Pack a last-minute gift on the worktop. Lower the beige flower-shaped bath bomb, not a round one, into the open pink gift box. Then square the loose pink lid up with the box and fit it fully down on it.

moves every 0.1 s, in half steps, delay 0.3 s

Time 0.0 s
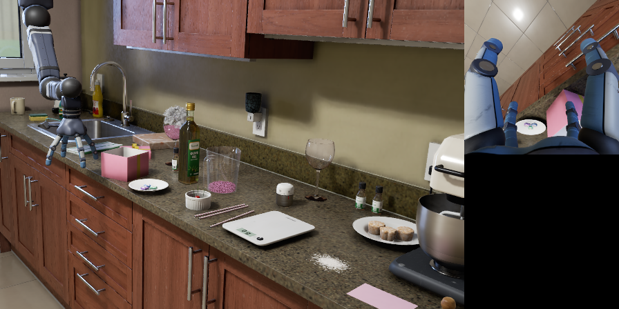C513 R367614683500600500577500564150t500414647i586500647m500586647r414500647e331560739

hold
R500498500500502500500t500504500i496500500m500496500r504500500
R500496500500506500500t500507500i493500500m500493500r507500500
R500490500500514500500t500510500i490500500m500490500r510500500
R500484500500522500500t500510500i490500500m500490500r510500500
R500480500500528500500t500509500i490500500m500490500r510500500
R500478500500532500500t500506500i490500500m500490500r510500500
R500476500500532500500t500505500i489500500m500489500r511500500
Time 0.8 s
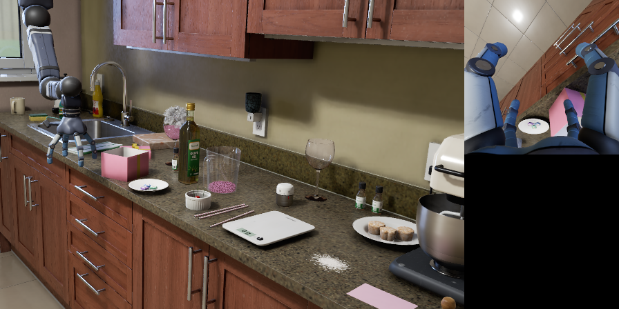C513 R367613683500600500581500558137t500423647i577500647m500577647r423500647e331560739

R500476498500534500500t500505500i489500500m500489500r511500500
R503476497500534500500t500507500i489500500m500489500r511500500
R503478495500534500500t500508500i489500500m500489500r511500500
R505478495500534500500t500508500i489500500m500489500r511500500
R506478493502534500500t500508500i489500500m500489500r511500500
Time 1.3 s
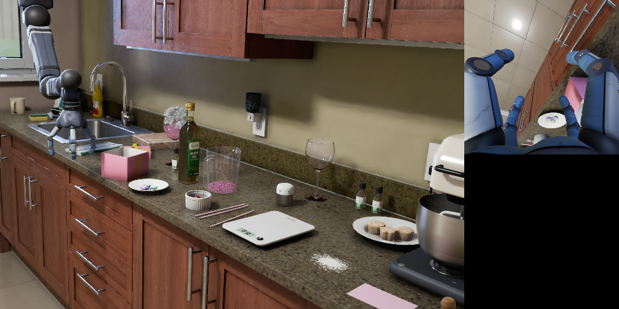C513 R367607683500600500595500531111t500434647i561500647m500561647r439500647e331559738

R506480489502534500500t500508500i488500500m500488500r512500500
R507480487500534500500t500508500i488500500m500488500r512500500
R506482489500532500500t500509500i494500500m500494500r506500500
R506484489500528500500t500510499i495500499m500495499r505500499
R506488491500522500500t500511499i496500499m500496499r504500499
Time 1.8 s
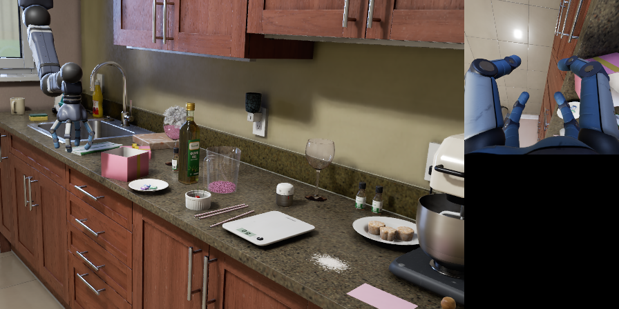C513 R368601681500600500600500500082t500447647i544500647m500544647r456500647e333556736

R503492495500514500500t500504500i498500500m500498500r502500500
R503496497500508500500t500505499i488500497m500488497r512500497
Rt500501500i499500500m500499500r501500500
Rt500504500
Rt500506499i495500499m500495499r505500499
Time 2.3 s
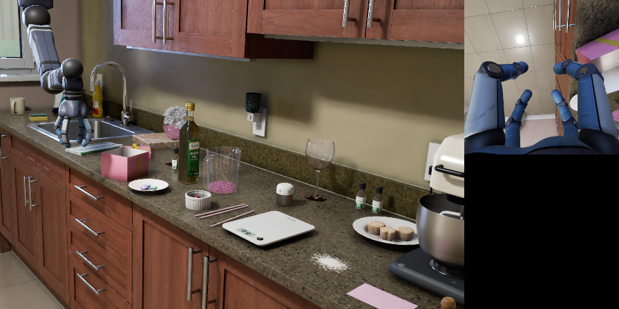C513 R370597679500600500598500479062t500459646i537500646m500537646r463500646e335553733

Rt500499501i502500501m500502501r498500501
Rt500500501
Ri505500501m500505501r495500501 B502498502
B505495504
B509492507
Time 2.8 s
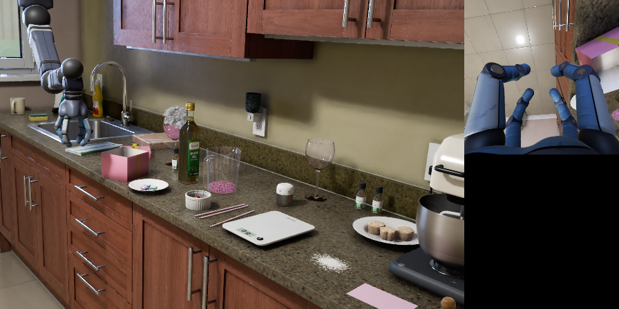C513 R370598679500600500598500479054t500463646i533500646m500533646r467500646e335553733

B511490509
B513487511
B515485512
B518483514
B521481517
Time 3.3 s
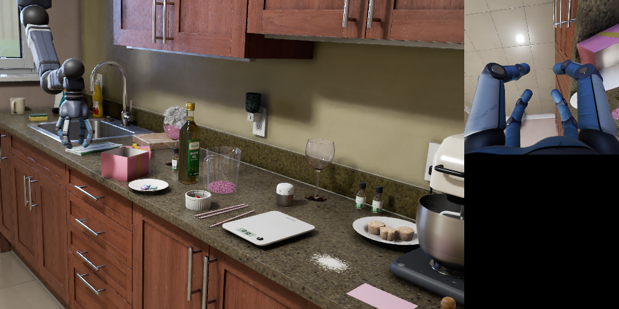C513 R372598675500600500598500481057t500463647i536500647m500536647r464500647e336553729

B523478519
B526476520
B528474522
B530472524
B532470526
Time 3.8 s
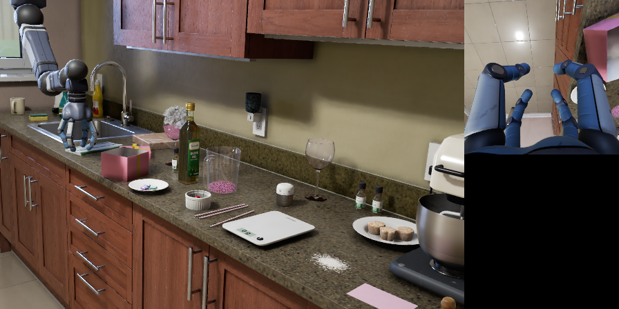C513 R378598664500600500599500487057t500463647i537500647m500537647r463500647e338553717

B535469528
B537467530
B539464531
B541462532
B543461534
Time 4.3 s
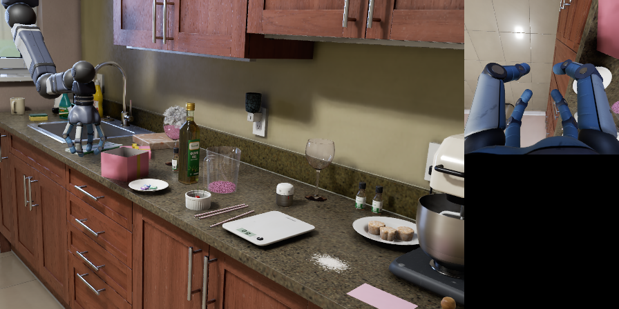C513 R388598649500600500600500497057t500463647i537500647m500537647r463500647e344553698

B545460536
B546459537
B548457538
B549456539
B551454540
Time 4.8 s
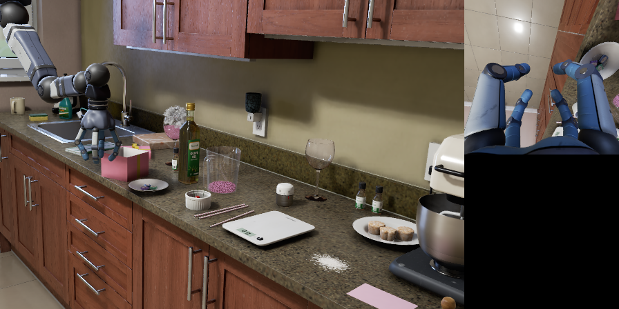C513 R405598630500600500600500509057t500463647i537500647m500537647r463500647e354553674

B552453541
B553453542
B554452542
B555451543
B556450544
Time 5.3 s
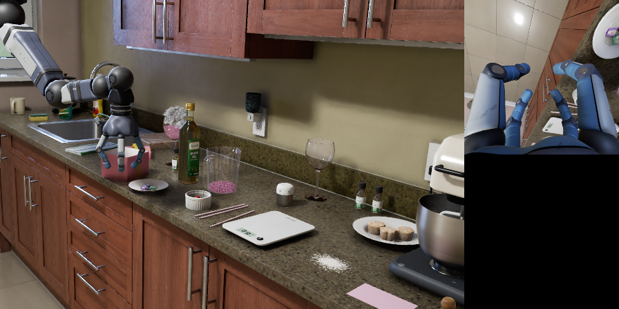C513 R427598611500600500597500524057t500463647i537500647m500537647r463500647e370553647

B556450545
B557450545
B557449545
B558448545
B558448546
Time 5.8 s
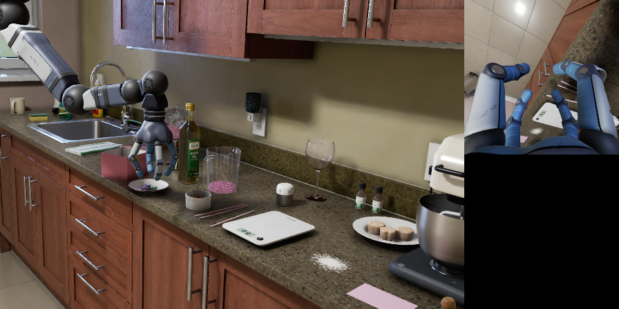C513 R454598594500600500592500540057t500463647i537500647m500537647r463500647e392553620

B558449546
B558449545
B558449545
B557449545
B556450545
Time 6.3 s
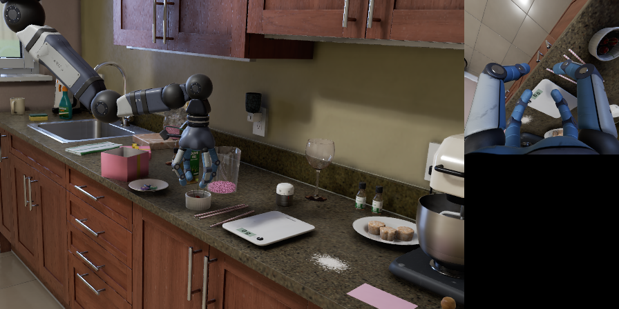C513 R485598581500600500584500555057t500463647i537500647m500537647r463500647e419553596

B556451544
B555451543
B554451543
B553452542
B553453541
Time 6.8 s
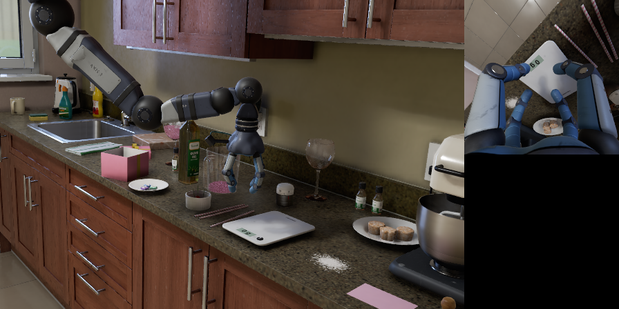C513 R518598574500600500573500568057t500463647i537500647m500537647r463500647e450553578

B551455540
B550456540
B548457539
B547458537
B545459535
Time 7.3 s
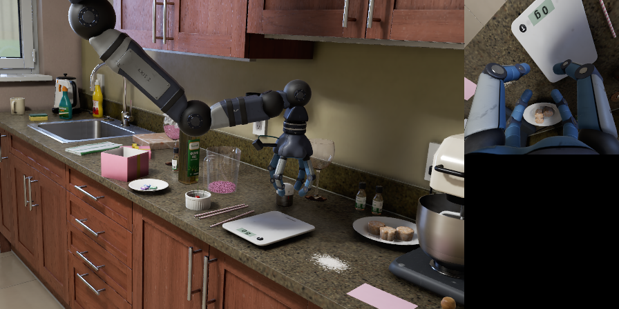C513 R548598572500600500562500578057t500463647i537500647m500537647r463500647e481553565

B543461534
B541463533
B539464531
B537466530
B535468528
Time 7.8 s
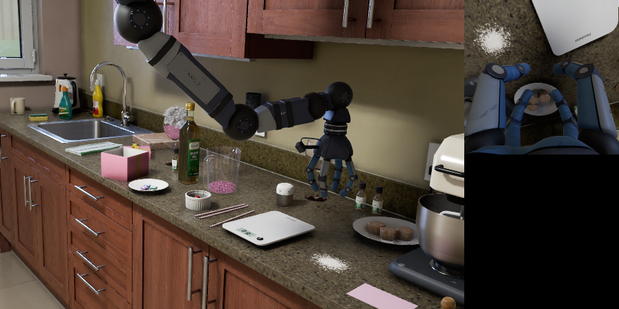C513 R574598574500600500551500586057t500463647i537500647m500537647r463500647e509553559

B533470526
B531471525
B529473523
B526476521
B523478519
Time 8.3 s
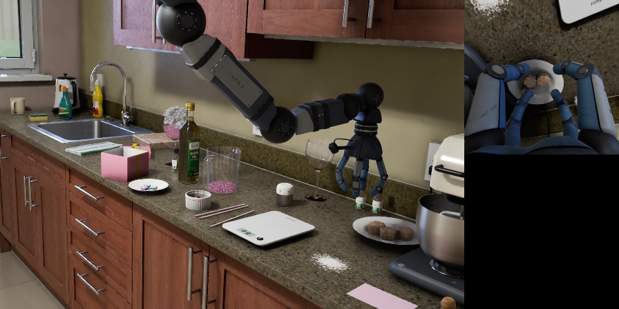C513 R595598578500600500541500591057t500463647i537500647m500537647r463500647e533553556

B521480517
B519482515
B516485513
B513488511
B511490509
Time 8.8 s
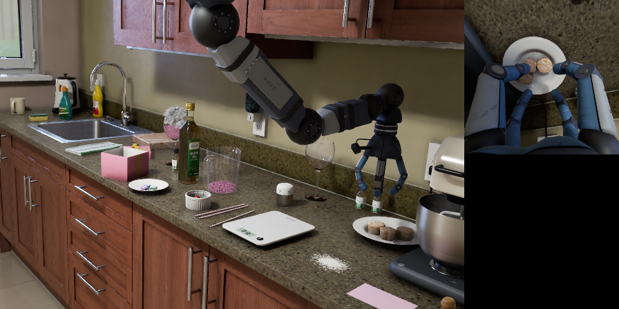C513 R609598582500600500535500594057t500463647i537500647m500537647r463500647e549553556

B509492507
B506494505
hold
hold
hold
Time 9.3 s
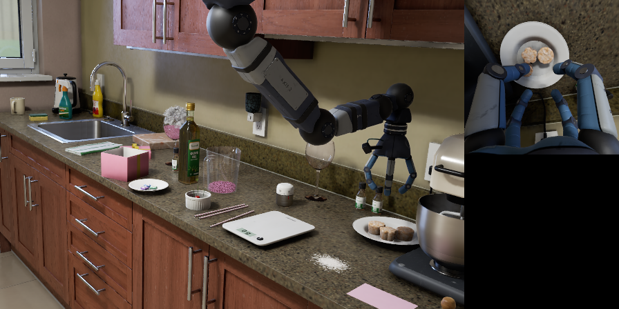C513 R615597585500600500531500595057t500463647i537500647m500537647r463500647e557553556

hold
R501508494500502500500t500499500i501500500m500501500r499500500
R502520486500504500500t500498500i502500500m500502500r498500500
R501538474500508500500m500502500
R502552466500512500500
R500560460500514500500i501500500r499500500
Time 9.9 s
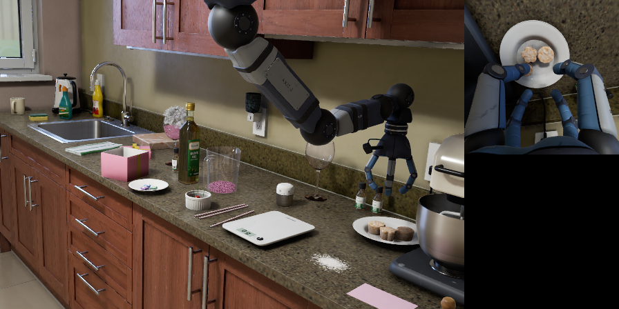C513 R615598585500600500532500595058t500463647i537500647m500537647r463500647e558553556

R502558462500514498500
R501544470500510498500
R500526482500506500500
R501512492
hold
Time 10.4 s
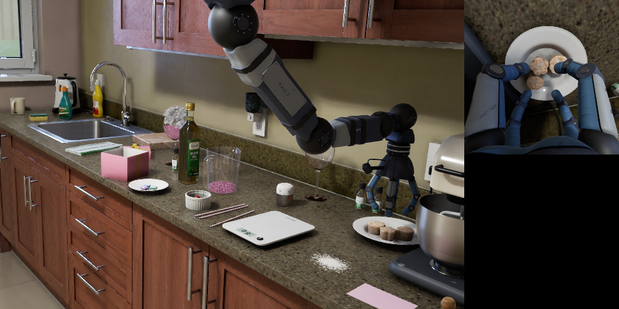C513 R616611576500600500541500591061t500461647i539500647m500539647r461500647e555558550

hold
hold
R500510500
R500524500
R500536500
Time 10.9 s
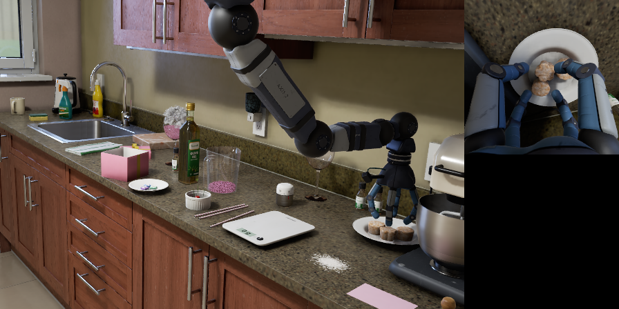C513 R616615574500600500544500590061t500461647i539500647m500539647r461500647e554559549

R500540500
R500536500
R500528500
R500514500
hold
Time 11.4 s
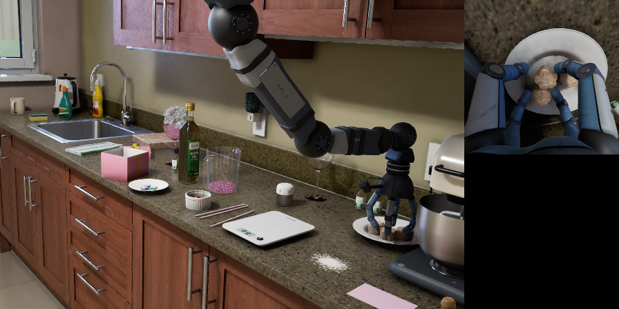C513 R616623573500600500544500590061t500461647i539500647m500539647r461500647e554559549

hold
R500504500t500504500i496500500m500496500r504500500
R500504502t500506500i495500500m500495500r505500500
R500506504i495500500m500495500r505500500
R497506506t500505500i495500500m500495500r505500500
R500504504t500505500i495500500m500495500r505500500
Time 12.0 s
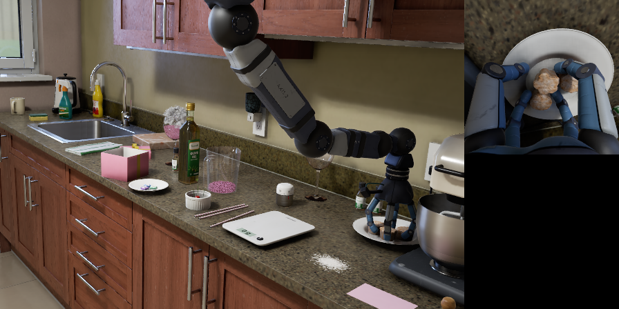C513 R616625574500600500544500590060t500462647i538500647m500538647r462500647e554559549

R500502502t500505500i495500500m500495500r505500500
R500500502t500505500i495500500m500495500r505500500
R500500502t500505500i495500500m500495500r505500500
Rt500505500i495500500m500495500r505500500
Rt500500499i499500500m500500499r505500500
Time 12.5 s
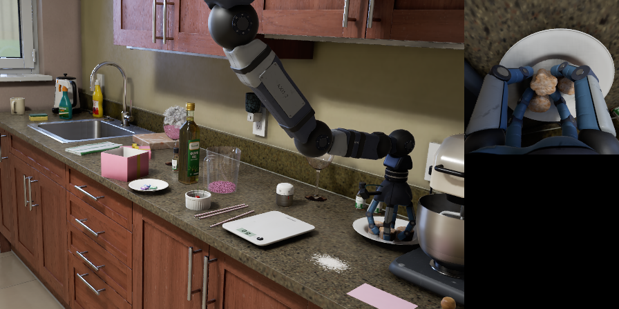C513 R616627574500600500544500590043t500471647i531500647m500530647r469500647e554559549

Rt500503498i496500498m500495498r503500498
Rt500507497i491500496m500490496r508500496
R500498500t500508497i489500496m500489496r509500496
R500488500i490500497
R500476500t500507498
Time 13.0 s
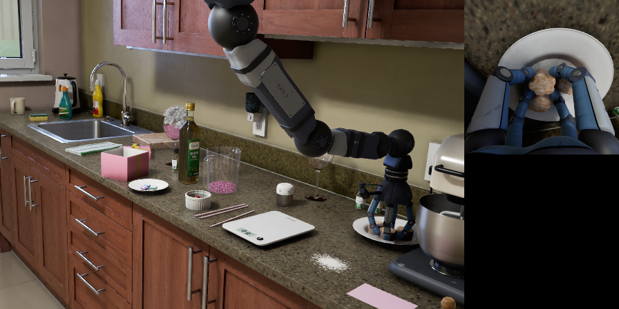C513 R616627575500600500544500590039t500473647i528500647m500529647r474500647e554559549

R500462500500502500500
R500448500500504500500
R504430500500510500500
R508420503500518500500t500508497i489500496m501489496r510499497
R521422508500522500500i488500495m501487495r511499496
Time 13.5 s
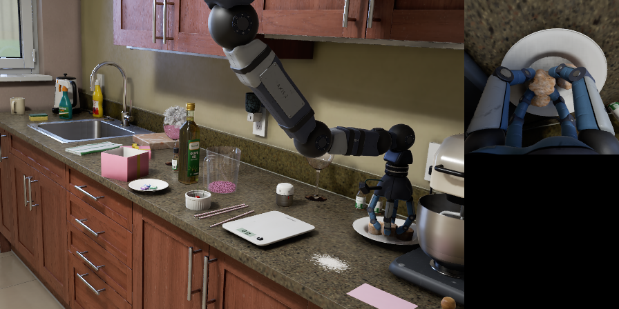C513 R616622575500600500544500590037t500475647i527500647m500528646r474500646e554559549

R529432513500522502500t500509496i487500495m501486495r512499495
R527450511500516502500
R515470506500510500500i487501495
R506488503
hold
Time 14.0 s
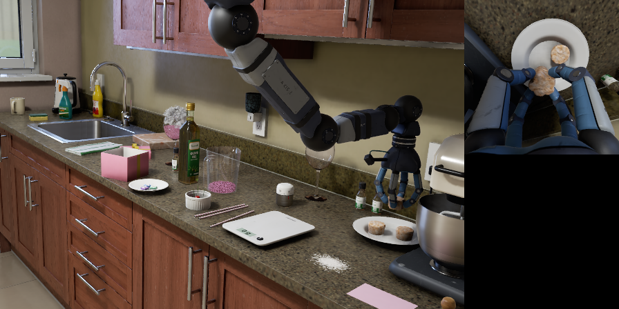C513 R620603576500600500557500582036t500475647i527500647m500527646r474500646e559554551

hold
hold
B499501500
B497504499
R500500500 B494509497
B491514495
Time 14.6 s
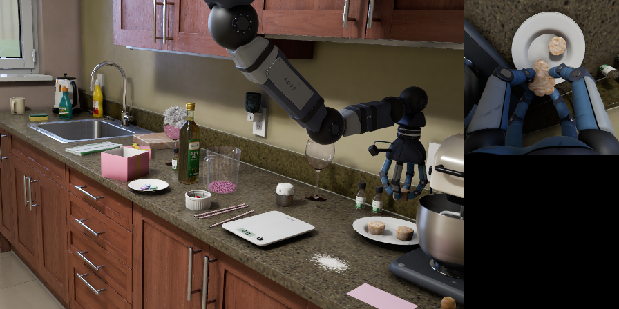C513 R622599577500600500561500579036t500475646i527500647m500527646r474500646e561551552

B488519493
B485523492
B483528491
B480532489
B477536487
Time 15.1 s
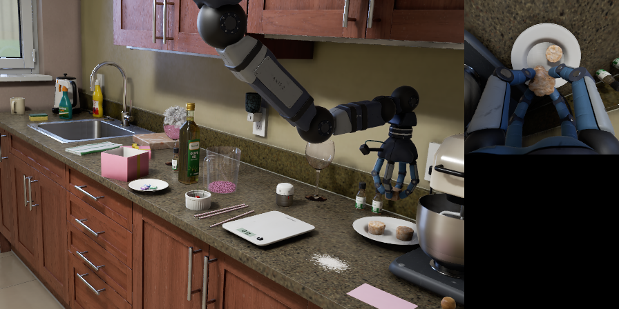C513 R615599578500600500562500578036t500475646i527500647m500527646r474500646e555551554

B474540486
B472544485
B471547484
B469550483
B467553482
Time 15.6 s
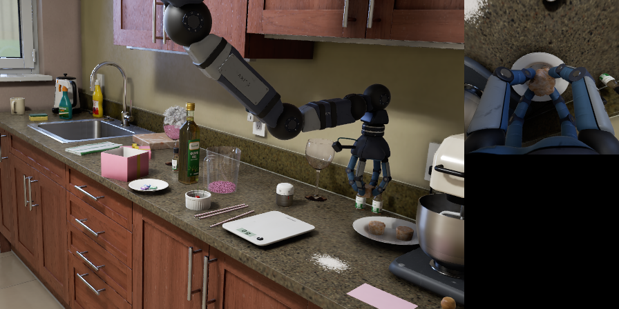C513 R597599582500600500566500575036t500475646i527500647m500527646r474500646e537551560

B465555481
B464558480
B462560479
B461561479
B461562479
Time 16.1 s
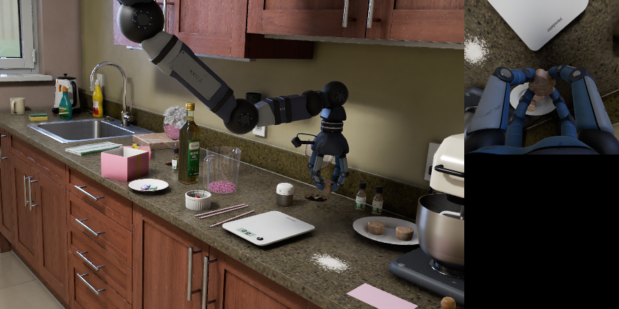C513 R570599590500600500571500571036t500475646i527500647m500527646r474500646e510551572

B461563478
B461564478
B460564478
B460563479
B461562479
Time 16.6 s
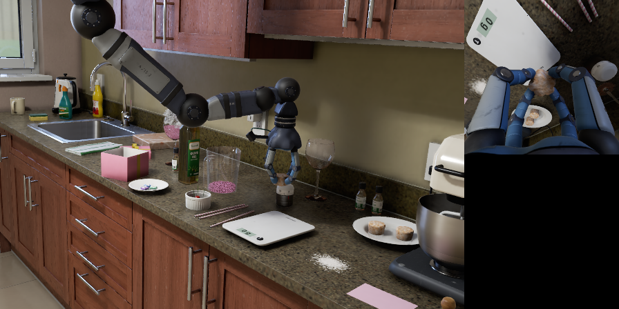C513 R539599601500600500576500565036t500475646i527500647m500527646r474500646e478551587

B462562479
B463561479
B463559480
B465556481
B466553481
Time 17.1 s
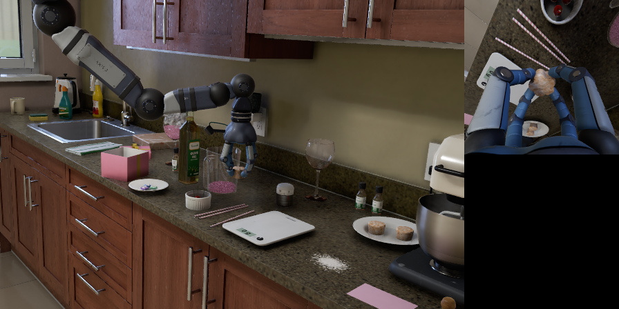C513 R509599615500600500581500559036t500475646i527500647m500527646r474500646e447551606

B468551482
B470548483
B472545485
B474541486
B476537487
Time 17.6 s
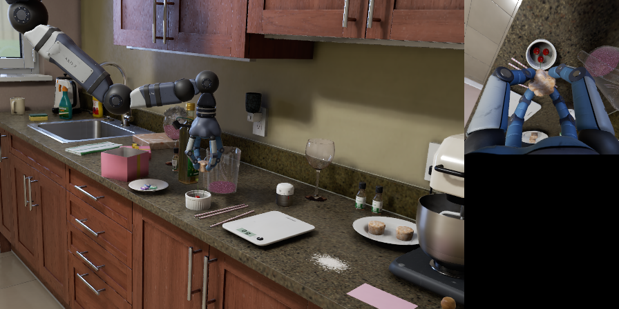C513 R483599628500600500585500553036t500475646i527500647m500527646r474500646e420551625

B479533489
B482529490
Ri486501494m502487495 B484524491
B487520493
B490515495
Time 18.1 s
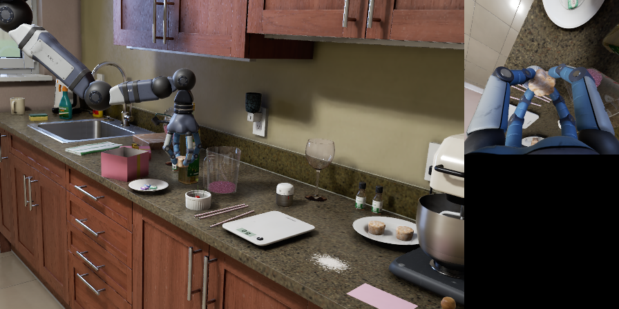C513 R466599639500600500587500548036t500475646i527500647m500527646r474500646e402551639

B493511497
B496506498
B498503499
B497507497
B493516495
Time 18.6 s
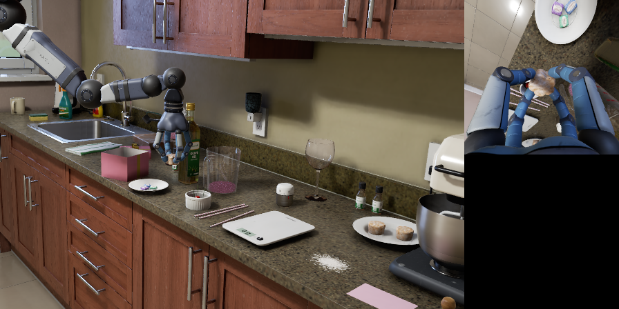C513 R459599644500600500588500547036t500475646i526500646m500527646r474500646e394551647

B488527492
B485536489
B482543487
B478549485
B476555483
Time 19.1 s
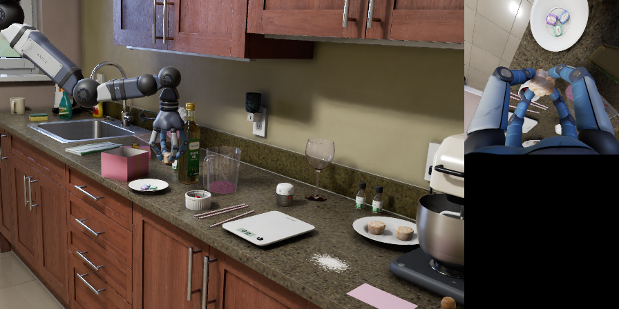C513 R454599649500600500589500545036t500475646i526500646m500527646r474500646e390551652

B475560482
B474562481
B473563481
B473563481
B473562481
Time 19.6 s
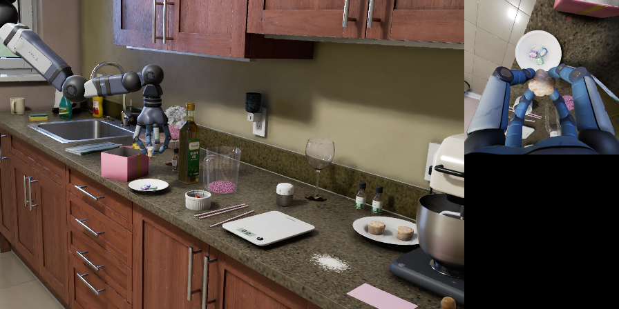C513 R437599668500600500592500539036t500475646i526500646m500527646r474500646e374551673

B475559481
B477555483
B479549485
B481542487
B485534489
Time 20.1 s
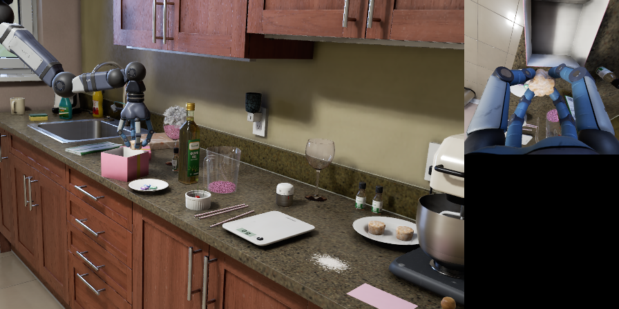C513 R419599691500600500594500533036t500475646i526500646m500527646r474500646e357551701

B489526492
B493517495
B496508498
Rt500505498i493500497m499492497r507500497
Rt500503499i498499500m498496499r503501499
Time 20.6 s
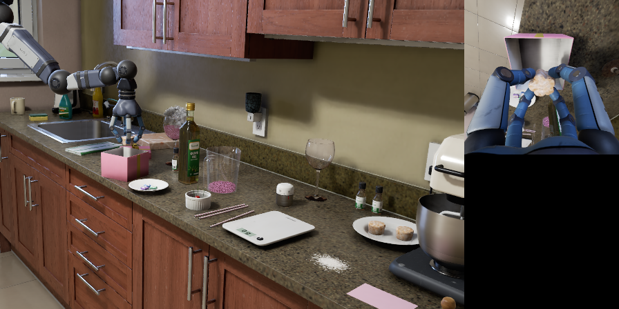C513 R410599706500600500596500529035t500476646i526500646m500527646r475500646e347551720

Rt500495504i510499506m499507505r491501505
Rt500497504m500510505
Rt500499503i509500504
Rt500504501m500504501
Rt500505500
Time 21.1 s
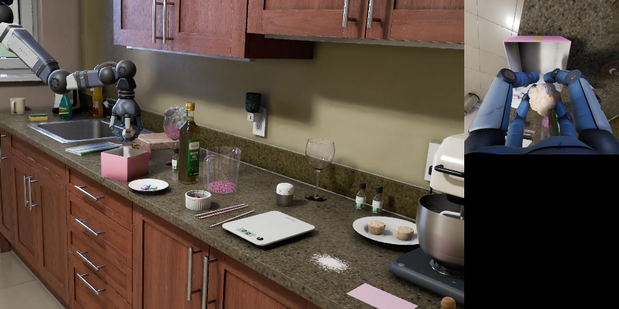C513 R409599706500600500596500529020t500482645i518500645m500518644r482500644e346551721

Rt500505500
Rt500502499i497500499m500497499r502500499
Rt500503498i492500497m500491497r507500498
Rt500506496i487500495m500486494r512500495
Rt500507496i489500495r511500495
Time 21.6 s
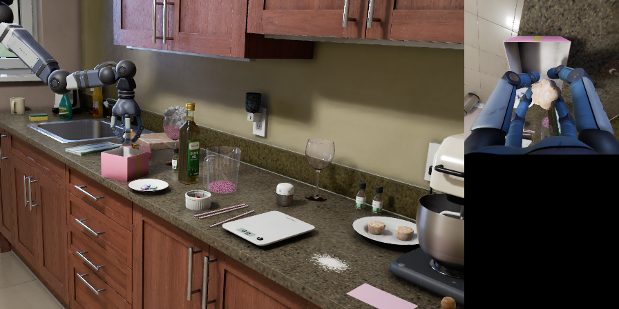C513 R409599706500600500596500529024t500485647i524500647m500525647r477500647e346551721

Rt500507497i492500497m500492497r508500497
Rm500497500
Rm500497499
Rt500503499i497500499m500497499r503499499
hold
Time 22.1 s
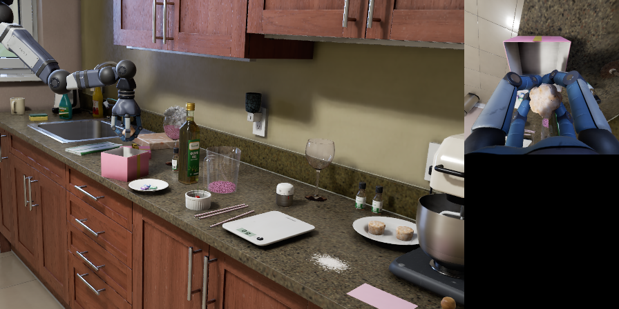C513 R409599706500600500596500529004t500492643i511500642m500512642r489500642e346551722

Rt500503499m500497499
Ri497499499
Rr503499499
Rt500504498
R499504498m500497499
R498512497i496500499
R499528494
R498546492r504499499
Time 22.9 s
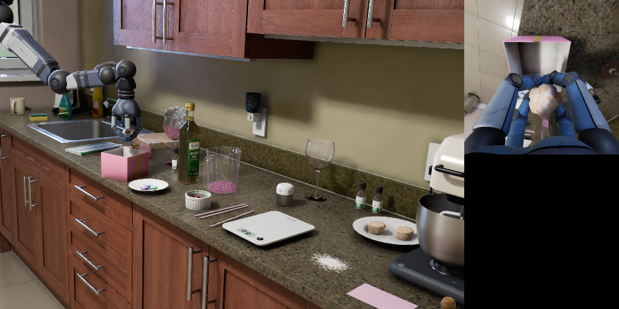C513 R409599706500600500596500529002t500493644i510500642m500511642r490501642e346551722

R497560490500502500500
R496568493i496499498
R498570497m500496499
R500570500t500505498
R502564499
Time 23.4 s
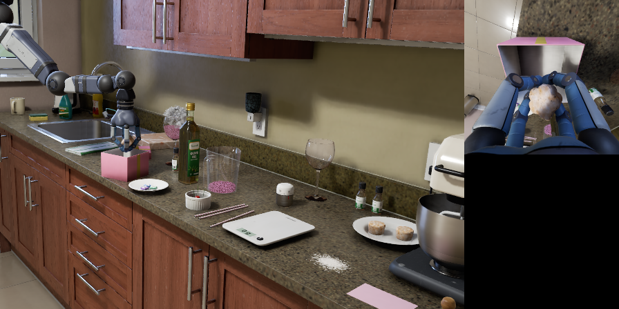C513 R409610704500600500596500528002t500493644i510501643m500510642r490501643e344552721

R500552500m500496498
R500538500i495499498r505499498
R500528500500500500500
R502516499
R500506500t500505498
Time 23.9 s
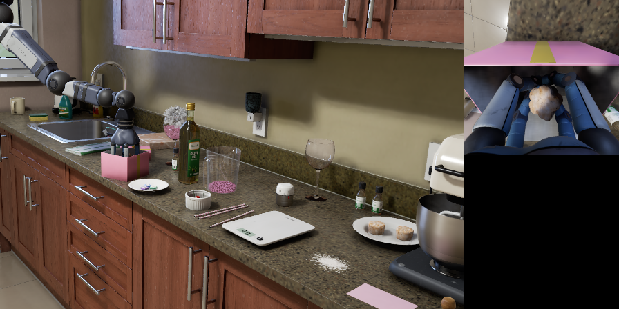C513 R409626704500600500596500528001t500493644i510501643m500510643r490501643e345552721

Rm500495498
Rt500506497
Ri494499497r505499497
Rt500503499i497500499m500498499r503500499
Rt500499500i499500500m500501500r501500500
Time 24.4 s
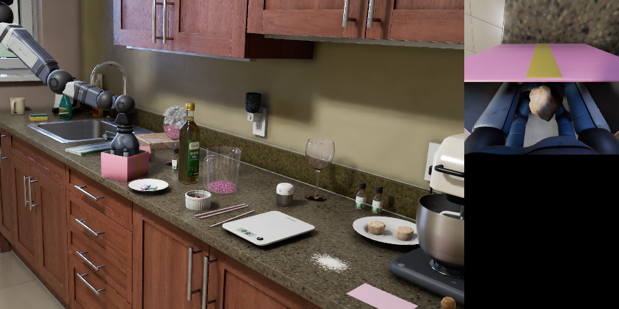C513 R409629704500600500596500528000t500493645i510501643m500510643r490501643e346551720

Ri501500500r499500500
Rt500499500m500501500
Ri501500499r499500499
Rt500499500i501500500m500501500r499500500
Rt500495500i505500500m500505500r495500500
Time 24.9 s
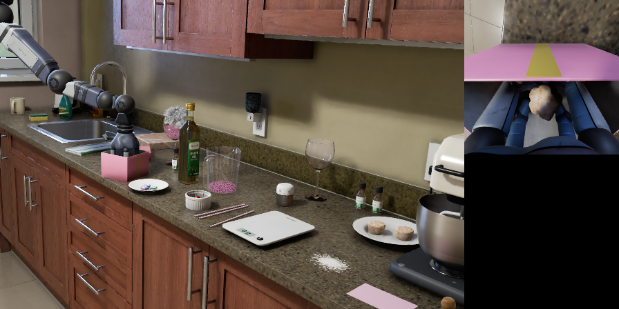C513 R409629704500600500596500528003t500492645i511501644m500511643r489501644e346551720

Rt500487501i511499502m500512502r489499502
Rt500484501i515499502m500516502r485499502
Rt500483501i516499503m500517503r484499503
Rt500480501i515500502m500516502r485500502
Rt500479500i514500501m500514501r486500501
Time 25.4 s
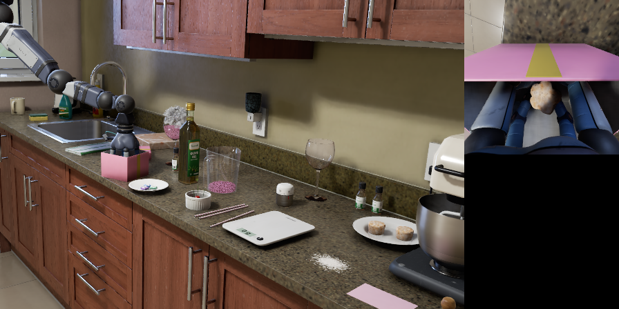C513 R409629704500600500596500528018t500484645i518500644m500519644r482500644e346551720

Ri515500500m500513500r486500500
Rt500497500i513500500m500511500r487500500
Rt500503501i511500500m500509500r490500500
Rm500507500r493500500
Rt500502500i505500500m500504500
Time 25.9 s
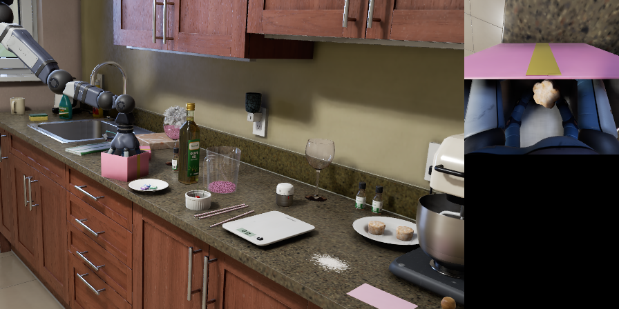C513 R409629704500600500596500528067t500457646i539500646m500540646r461500646e345551720

hold
R501502502i497500501m500496501r504500501
hold
Ri495500500m500495500
Ri495500500m500495500r505500500
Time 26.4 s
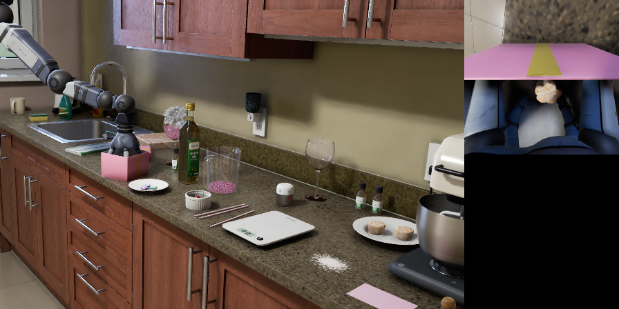C513 R409629704500600500596500528070t500461647i548500646m500547646r453500646e346551720

Ri495500500m500496500r505500500
Rt500501500i498500500m500498500r503500500
Rt500509498i488500497m500488497r513500497
Rt500514496i480500494m500481494r520500494
Rt500498500i499500500m500501500r501500500
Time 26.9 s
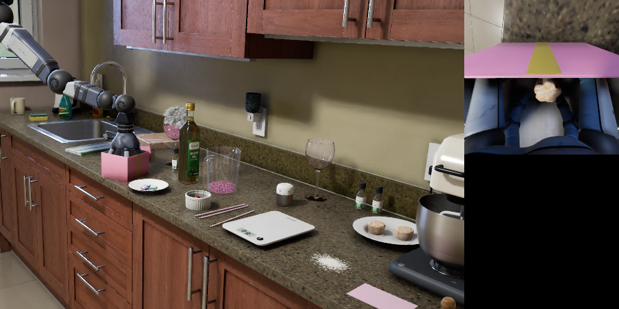C513 R409629704500600500596500528063t500461646i542500647m500540647r458500647e346551721

Rt500492502r493500502
hold
hold
Rt500497501m500502501r496500501
R500496500
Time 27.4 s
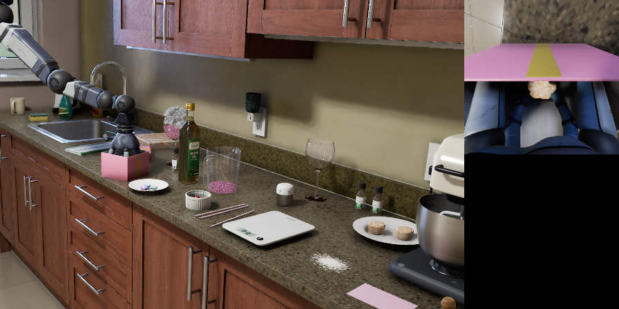C513 R409629704500600500596500528057t500463646i536500646m500536646r465500646e346551721

R500486500m500501501r497500501
R500472500t500500499r499500500
R500456500t500501500r501500500
R500444500t500501500
R500432500
R500426500
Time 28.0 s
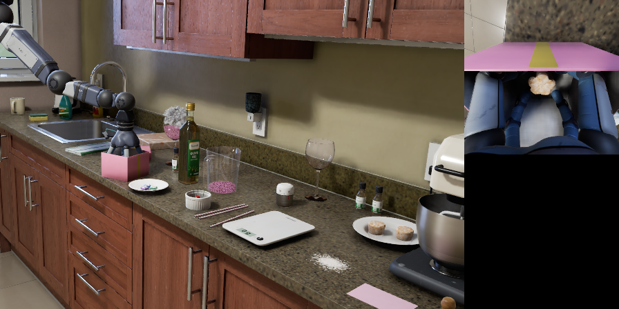C513 R409626704500600500596500528063t500460647i539500646m500539647r460500647e345552721

R500428500
R500440500
R500460500
R500478500
hold
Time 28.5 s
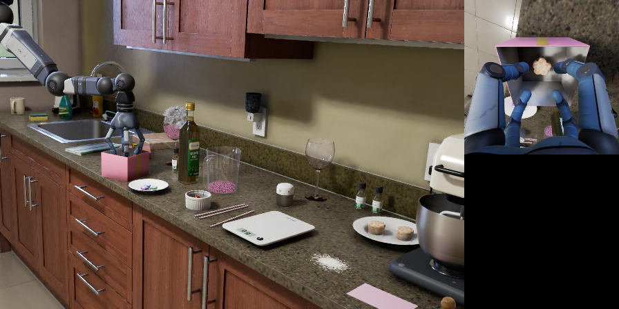C513 R409608704500600500596500528062t500461647i539500646m500539647r461500647e344553721

hold
hold
R501500513t500497500i504500501m500503500r497500500
R499500531t500493500i507500501m500506500r493500500
R496502558500502500500t500490500i510500501m500510500r490500500
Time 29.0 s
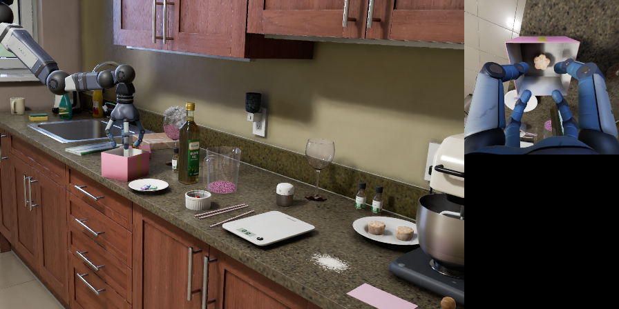C513 R409602704500600500596500528062t500461647i539500646m500539647r461500647e345552721

R494504579t500489500i511500500m500511500r489500500
R494504595500502500500t500489500i512500500m500512500r488500500
R494504600500502500500t500489500i512500500m500512500r488500500
R493502601500502500500t500489500i512500500m500512500r488500500
R493504601501502502500t500489499i512500499m500512499r488500499
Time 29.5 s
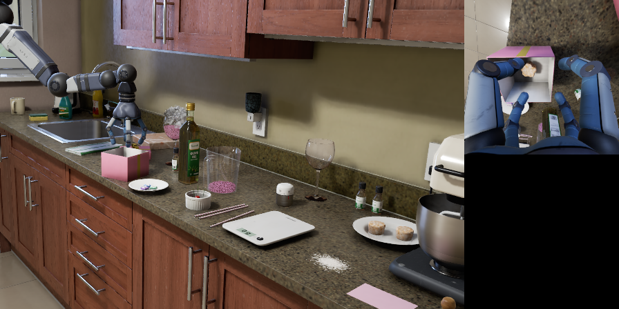C513 R408603718500600500596500527084t500449647i549500647m500550647r451500647e344554726

R493506601503504501500t500489499i512500499m500512499r488500499
R495508601t500489500i512500500m500512500r488500500
R494516600500502500500t500489500i512500500m500512500r488500500
R493522598500502500500t500491501i511500500m500511500r489500500
R492528596502504499500t500492501i510500500m500510500r490500500
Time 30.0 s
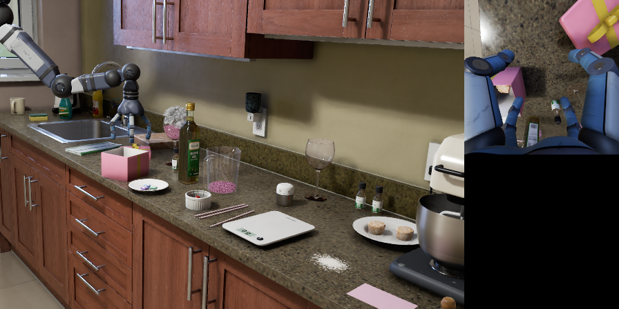C513 R406604745500600500597500524119t500432646i567500647m500567647r433500646e341557739

R494532595t500494500r493500500
R496534590500502500500t500495499
R494530584500502500500t500498499m500501500
R496522562
R497514539
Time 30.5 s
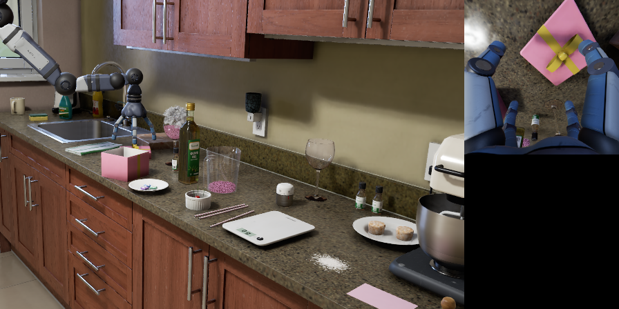C513 R404611771500600500598500522149t500418647i583500647m500583647r417500647e341556752

R500508516
hold
hold
hold
R499508498t500503500i499500500m500499500r502500500
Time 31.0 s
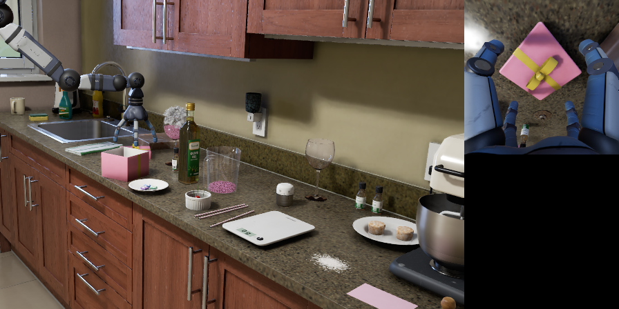C513 R404616783500600500598500521150t500417646i583500647m500584647r416500647e341553759

R498518497500502500500i498500500m500498500
R499532494t500506502i492500502m500492502r508500502
R499540494t500500501i500500499m500500499r501500500
R500542496t500499500i500501500m500500499
R499540498t500505501i493500502m500493502r508500502
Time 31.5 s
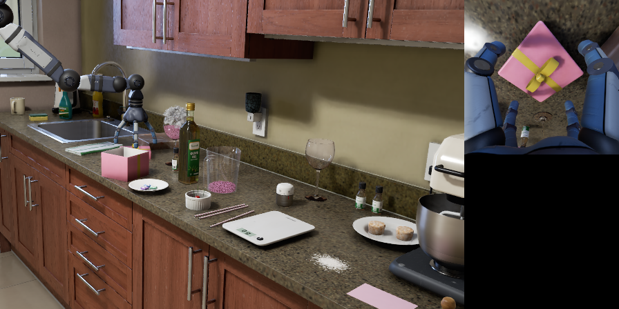C513 R403618783500600500598500520146t500420646i582500647m500582647r418500647e341553759

R502532499t500499499i500500499m500500499r499500499
R501522502t500501500i497500500m500496501r503500500
R501512502t500497499i503500499m500503499r496500499
Ri502500499m500502499r498500499
hold
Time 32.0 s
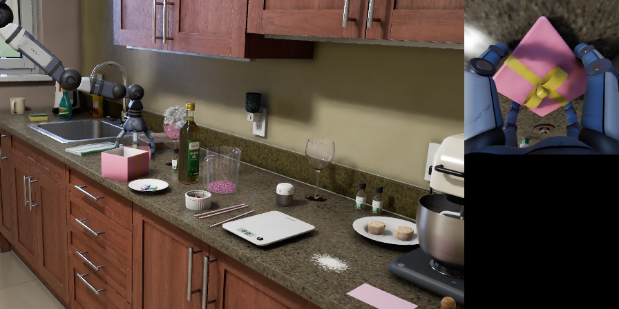C513 R403628782500600500598500520139t500422647i577500648m500577648r423500648e342552759

hold
Rt500505500i498500500m500498500r502500500
Rt500506500i495500500m500495500r505500500
Rm500495500
Rt500503500i496500500m500495500r504500500
Ri496500500m500495500r504500500
Ri496500500m500495500r504500500
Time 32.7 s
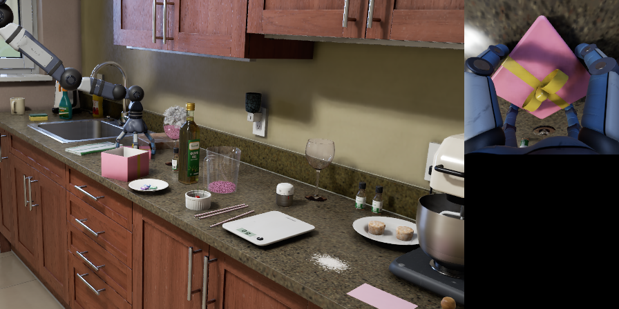C513 R403629782500600500598500520134t500425647i576500647m500576647r424500647e342552759

Rt500497500i501500500m500501500r500500499
Rt500503501i494500501m500494501r506500501
Rt500508501i486500502m500486502r513500502
Rt500512501i480500502m500480502r519500502
hold
hold
Rm500483501
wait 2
R500488500
R499474498
R501452497500504500500
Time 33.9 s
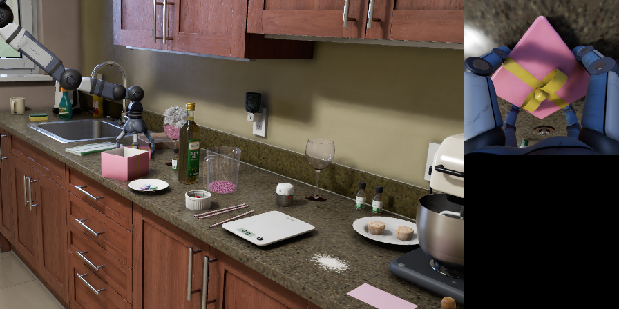C513 R403629782500600500598500520126t500428647i572499647m500570647r429499647e342552759

R500432496500508500500
R501412490502514499500
R501406481502520499500
R502416460502524499500
R504434434501526497500
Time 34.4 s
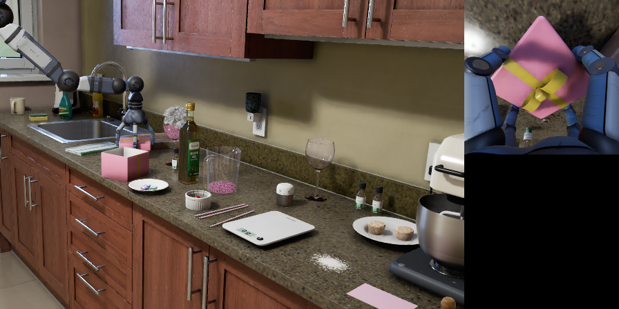C513 R403617782501600500599499516126t500428647i571499647m500570647r429499647e341554758

R504464410500526500500
R506486400500524500500
R505498396502522499500
R505502396501520497500
R506502398499520498500
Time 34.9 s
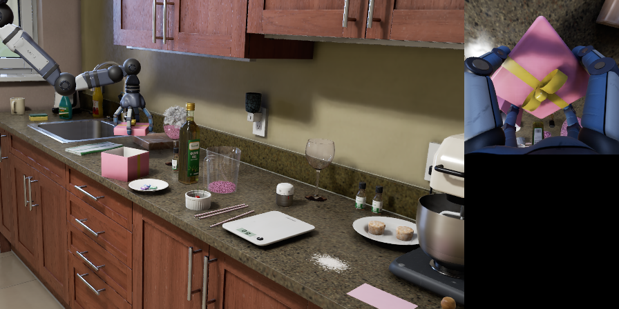C513 R404600765502600502600498494126t500428647i571499647m500570647r429499647e340557751

R506500398499522498500
R505500396501522497500
R505502396501520497500
R506502398501520497500
R506500398501522497500
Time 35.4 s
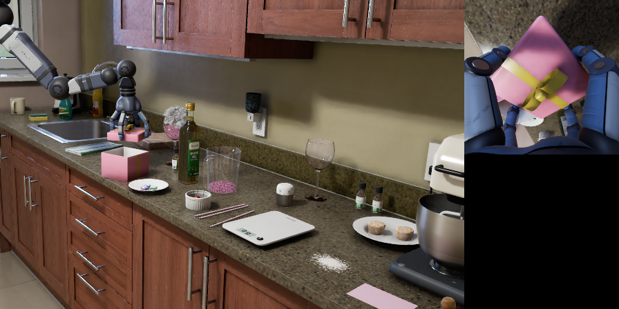C513 R406600738505600502596496474126t500428647i571499647m500570647r429499647e339559738

R506500405500520500500
R504502417500516500500
R503502441499512498500
R502502462499508498500
R500500484
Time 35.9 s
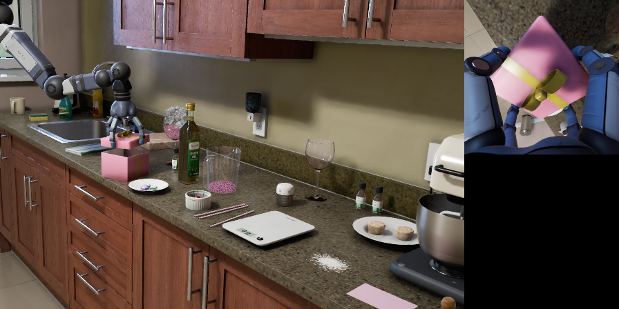C513 R407601711506600502590495457126t500428647i571499647m500570647r429499647e341557725

R500500496
hold
hold
R500506500
R498512501
R498516501
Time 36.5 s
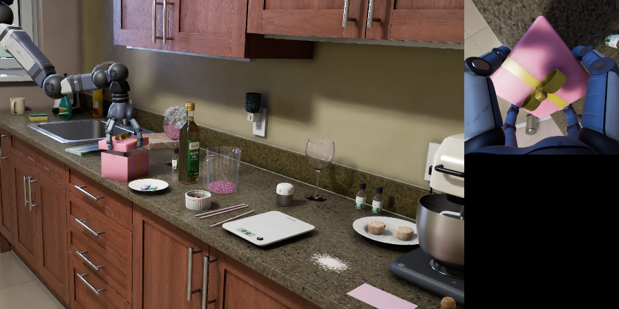C513 R408601704507600502588494452126t500428647i571499647m500570647r429499647e341556721

R500516500
R500514500
R503510501
R505504502
R508500502
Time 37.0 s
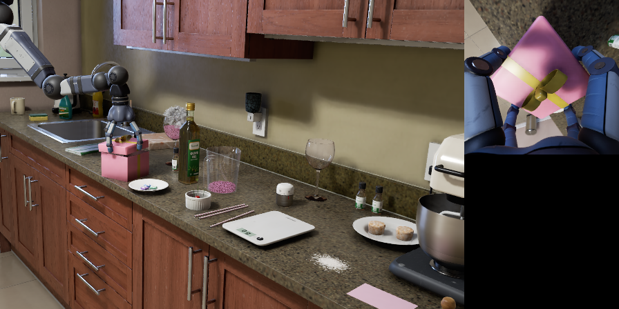C513 R407604704507600502588494452126t500428647i571499647m500570647r429499647e340556721

R508500502
R508502502
R507504501
R505506502
R503506501499500503500
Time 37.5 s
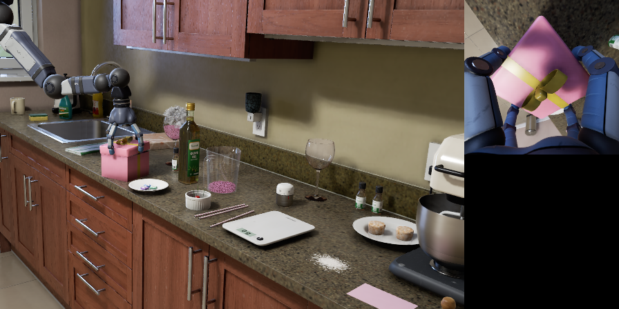C513 R409606704507600502588495452126t500428647i571499647m500570647r429499647e341556722

R503506501498500508500t500511501i482501501r517501501
R503510501497502511500
R503514501496502509500
R503516501498500505500
R500518500
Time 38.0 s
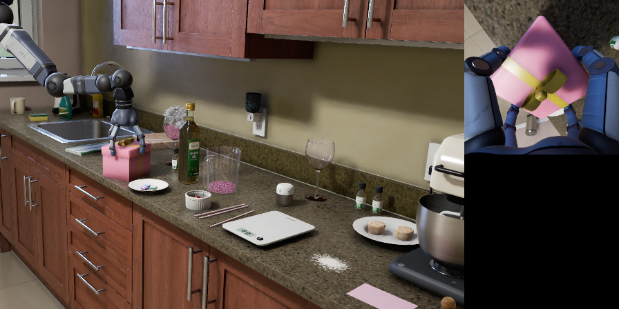C513 R410607705504600501588497452126t500428647i571499647m500570647r429499647e343554722

R500520500
R498522501
R498520501
R498518501
hold
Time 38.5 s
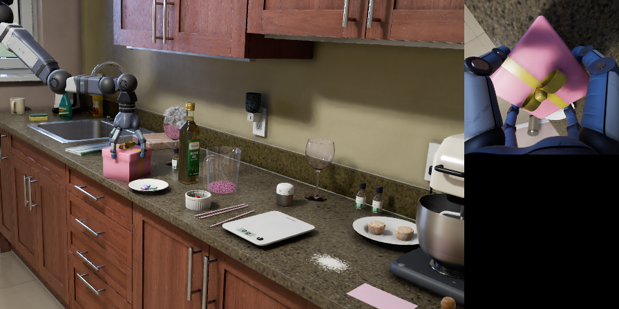C513 R411611705500600500588500452127t500428647i571500647m500570647r429500647e346551721

hold
R497508499t500509501i487500501m500487501r513501501
R497506499t500503501i496500501m500496501r504500501
R497504499t500499500i500500501m500501500r499500500
R498502501i501500500
Rt500499500m500501500r499500500
R500498500i501500500r499500500
R500490500t500497500i502500500m500503500r497500500
R500480500t500494500i507500500m500507500r494500500
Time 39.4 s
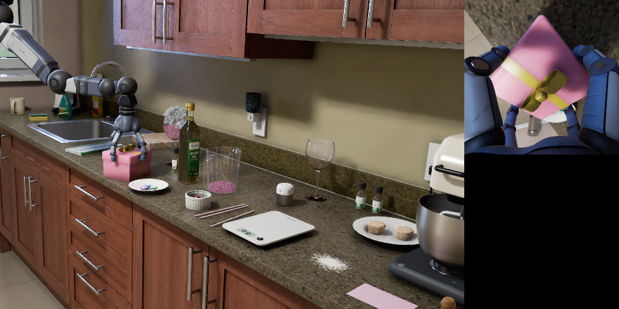C513 R411613705500600500588500452130t500426647i574500647m500572647r427499646e346551721

R500462500t500493500i508500500m500509500r492500500
R500446500
R502440499
R500442500r499501500
R500456500
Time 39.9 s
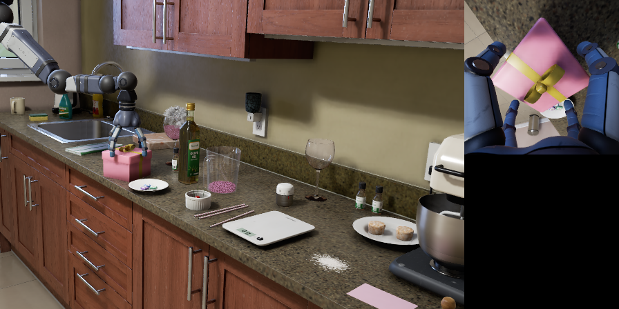C513 R410607705500600500588500452146t500419647i581500647m500581647r420499646e346551721

R500474500
R500488500
hold
hold
hold
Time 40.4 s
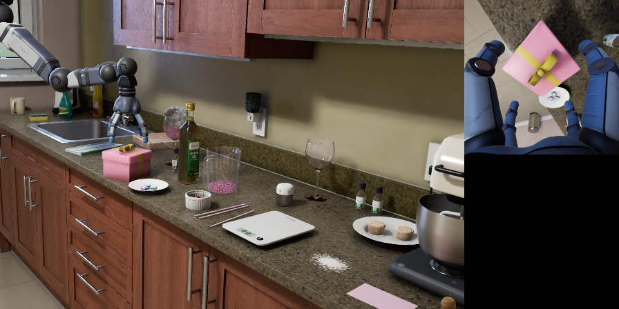C513 R411596705500600500588500452149t500418647i583500647m500582647r418500646e347549720

hold
hold
hold
hold
hold
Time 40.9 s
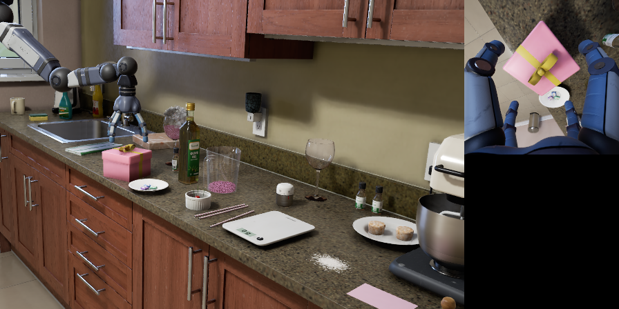C513 R411595705500600500588500452149t500418647i583500647m500582647r418500646e347549720

hold
hold
hold
hold
hold
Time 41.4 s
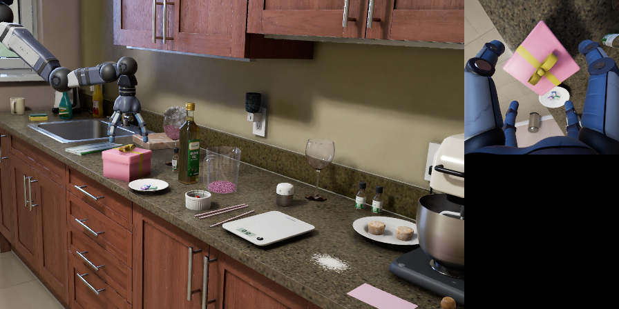C513 R411595705500600500588500452149t500418647i583500647m500582647r418500646e347549720

hold
hold
hold
hold
hold
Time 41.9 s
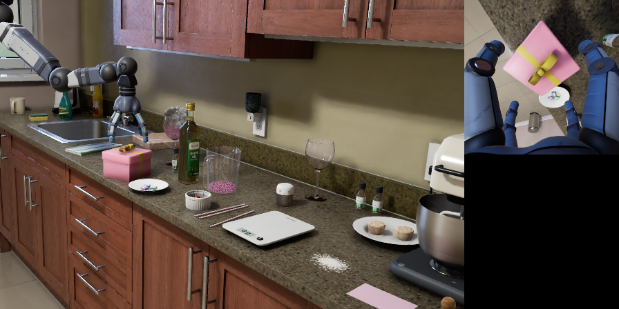C513 R411595705500600500588500452149t500418647i583500647m500582647r418500646e347549720

done
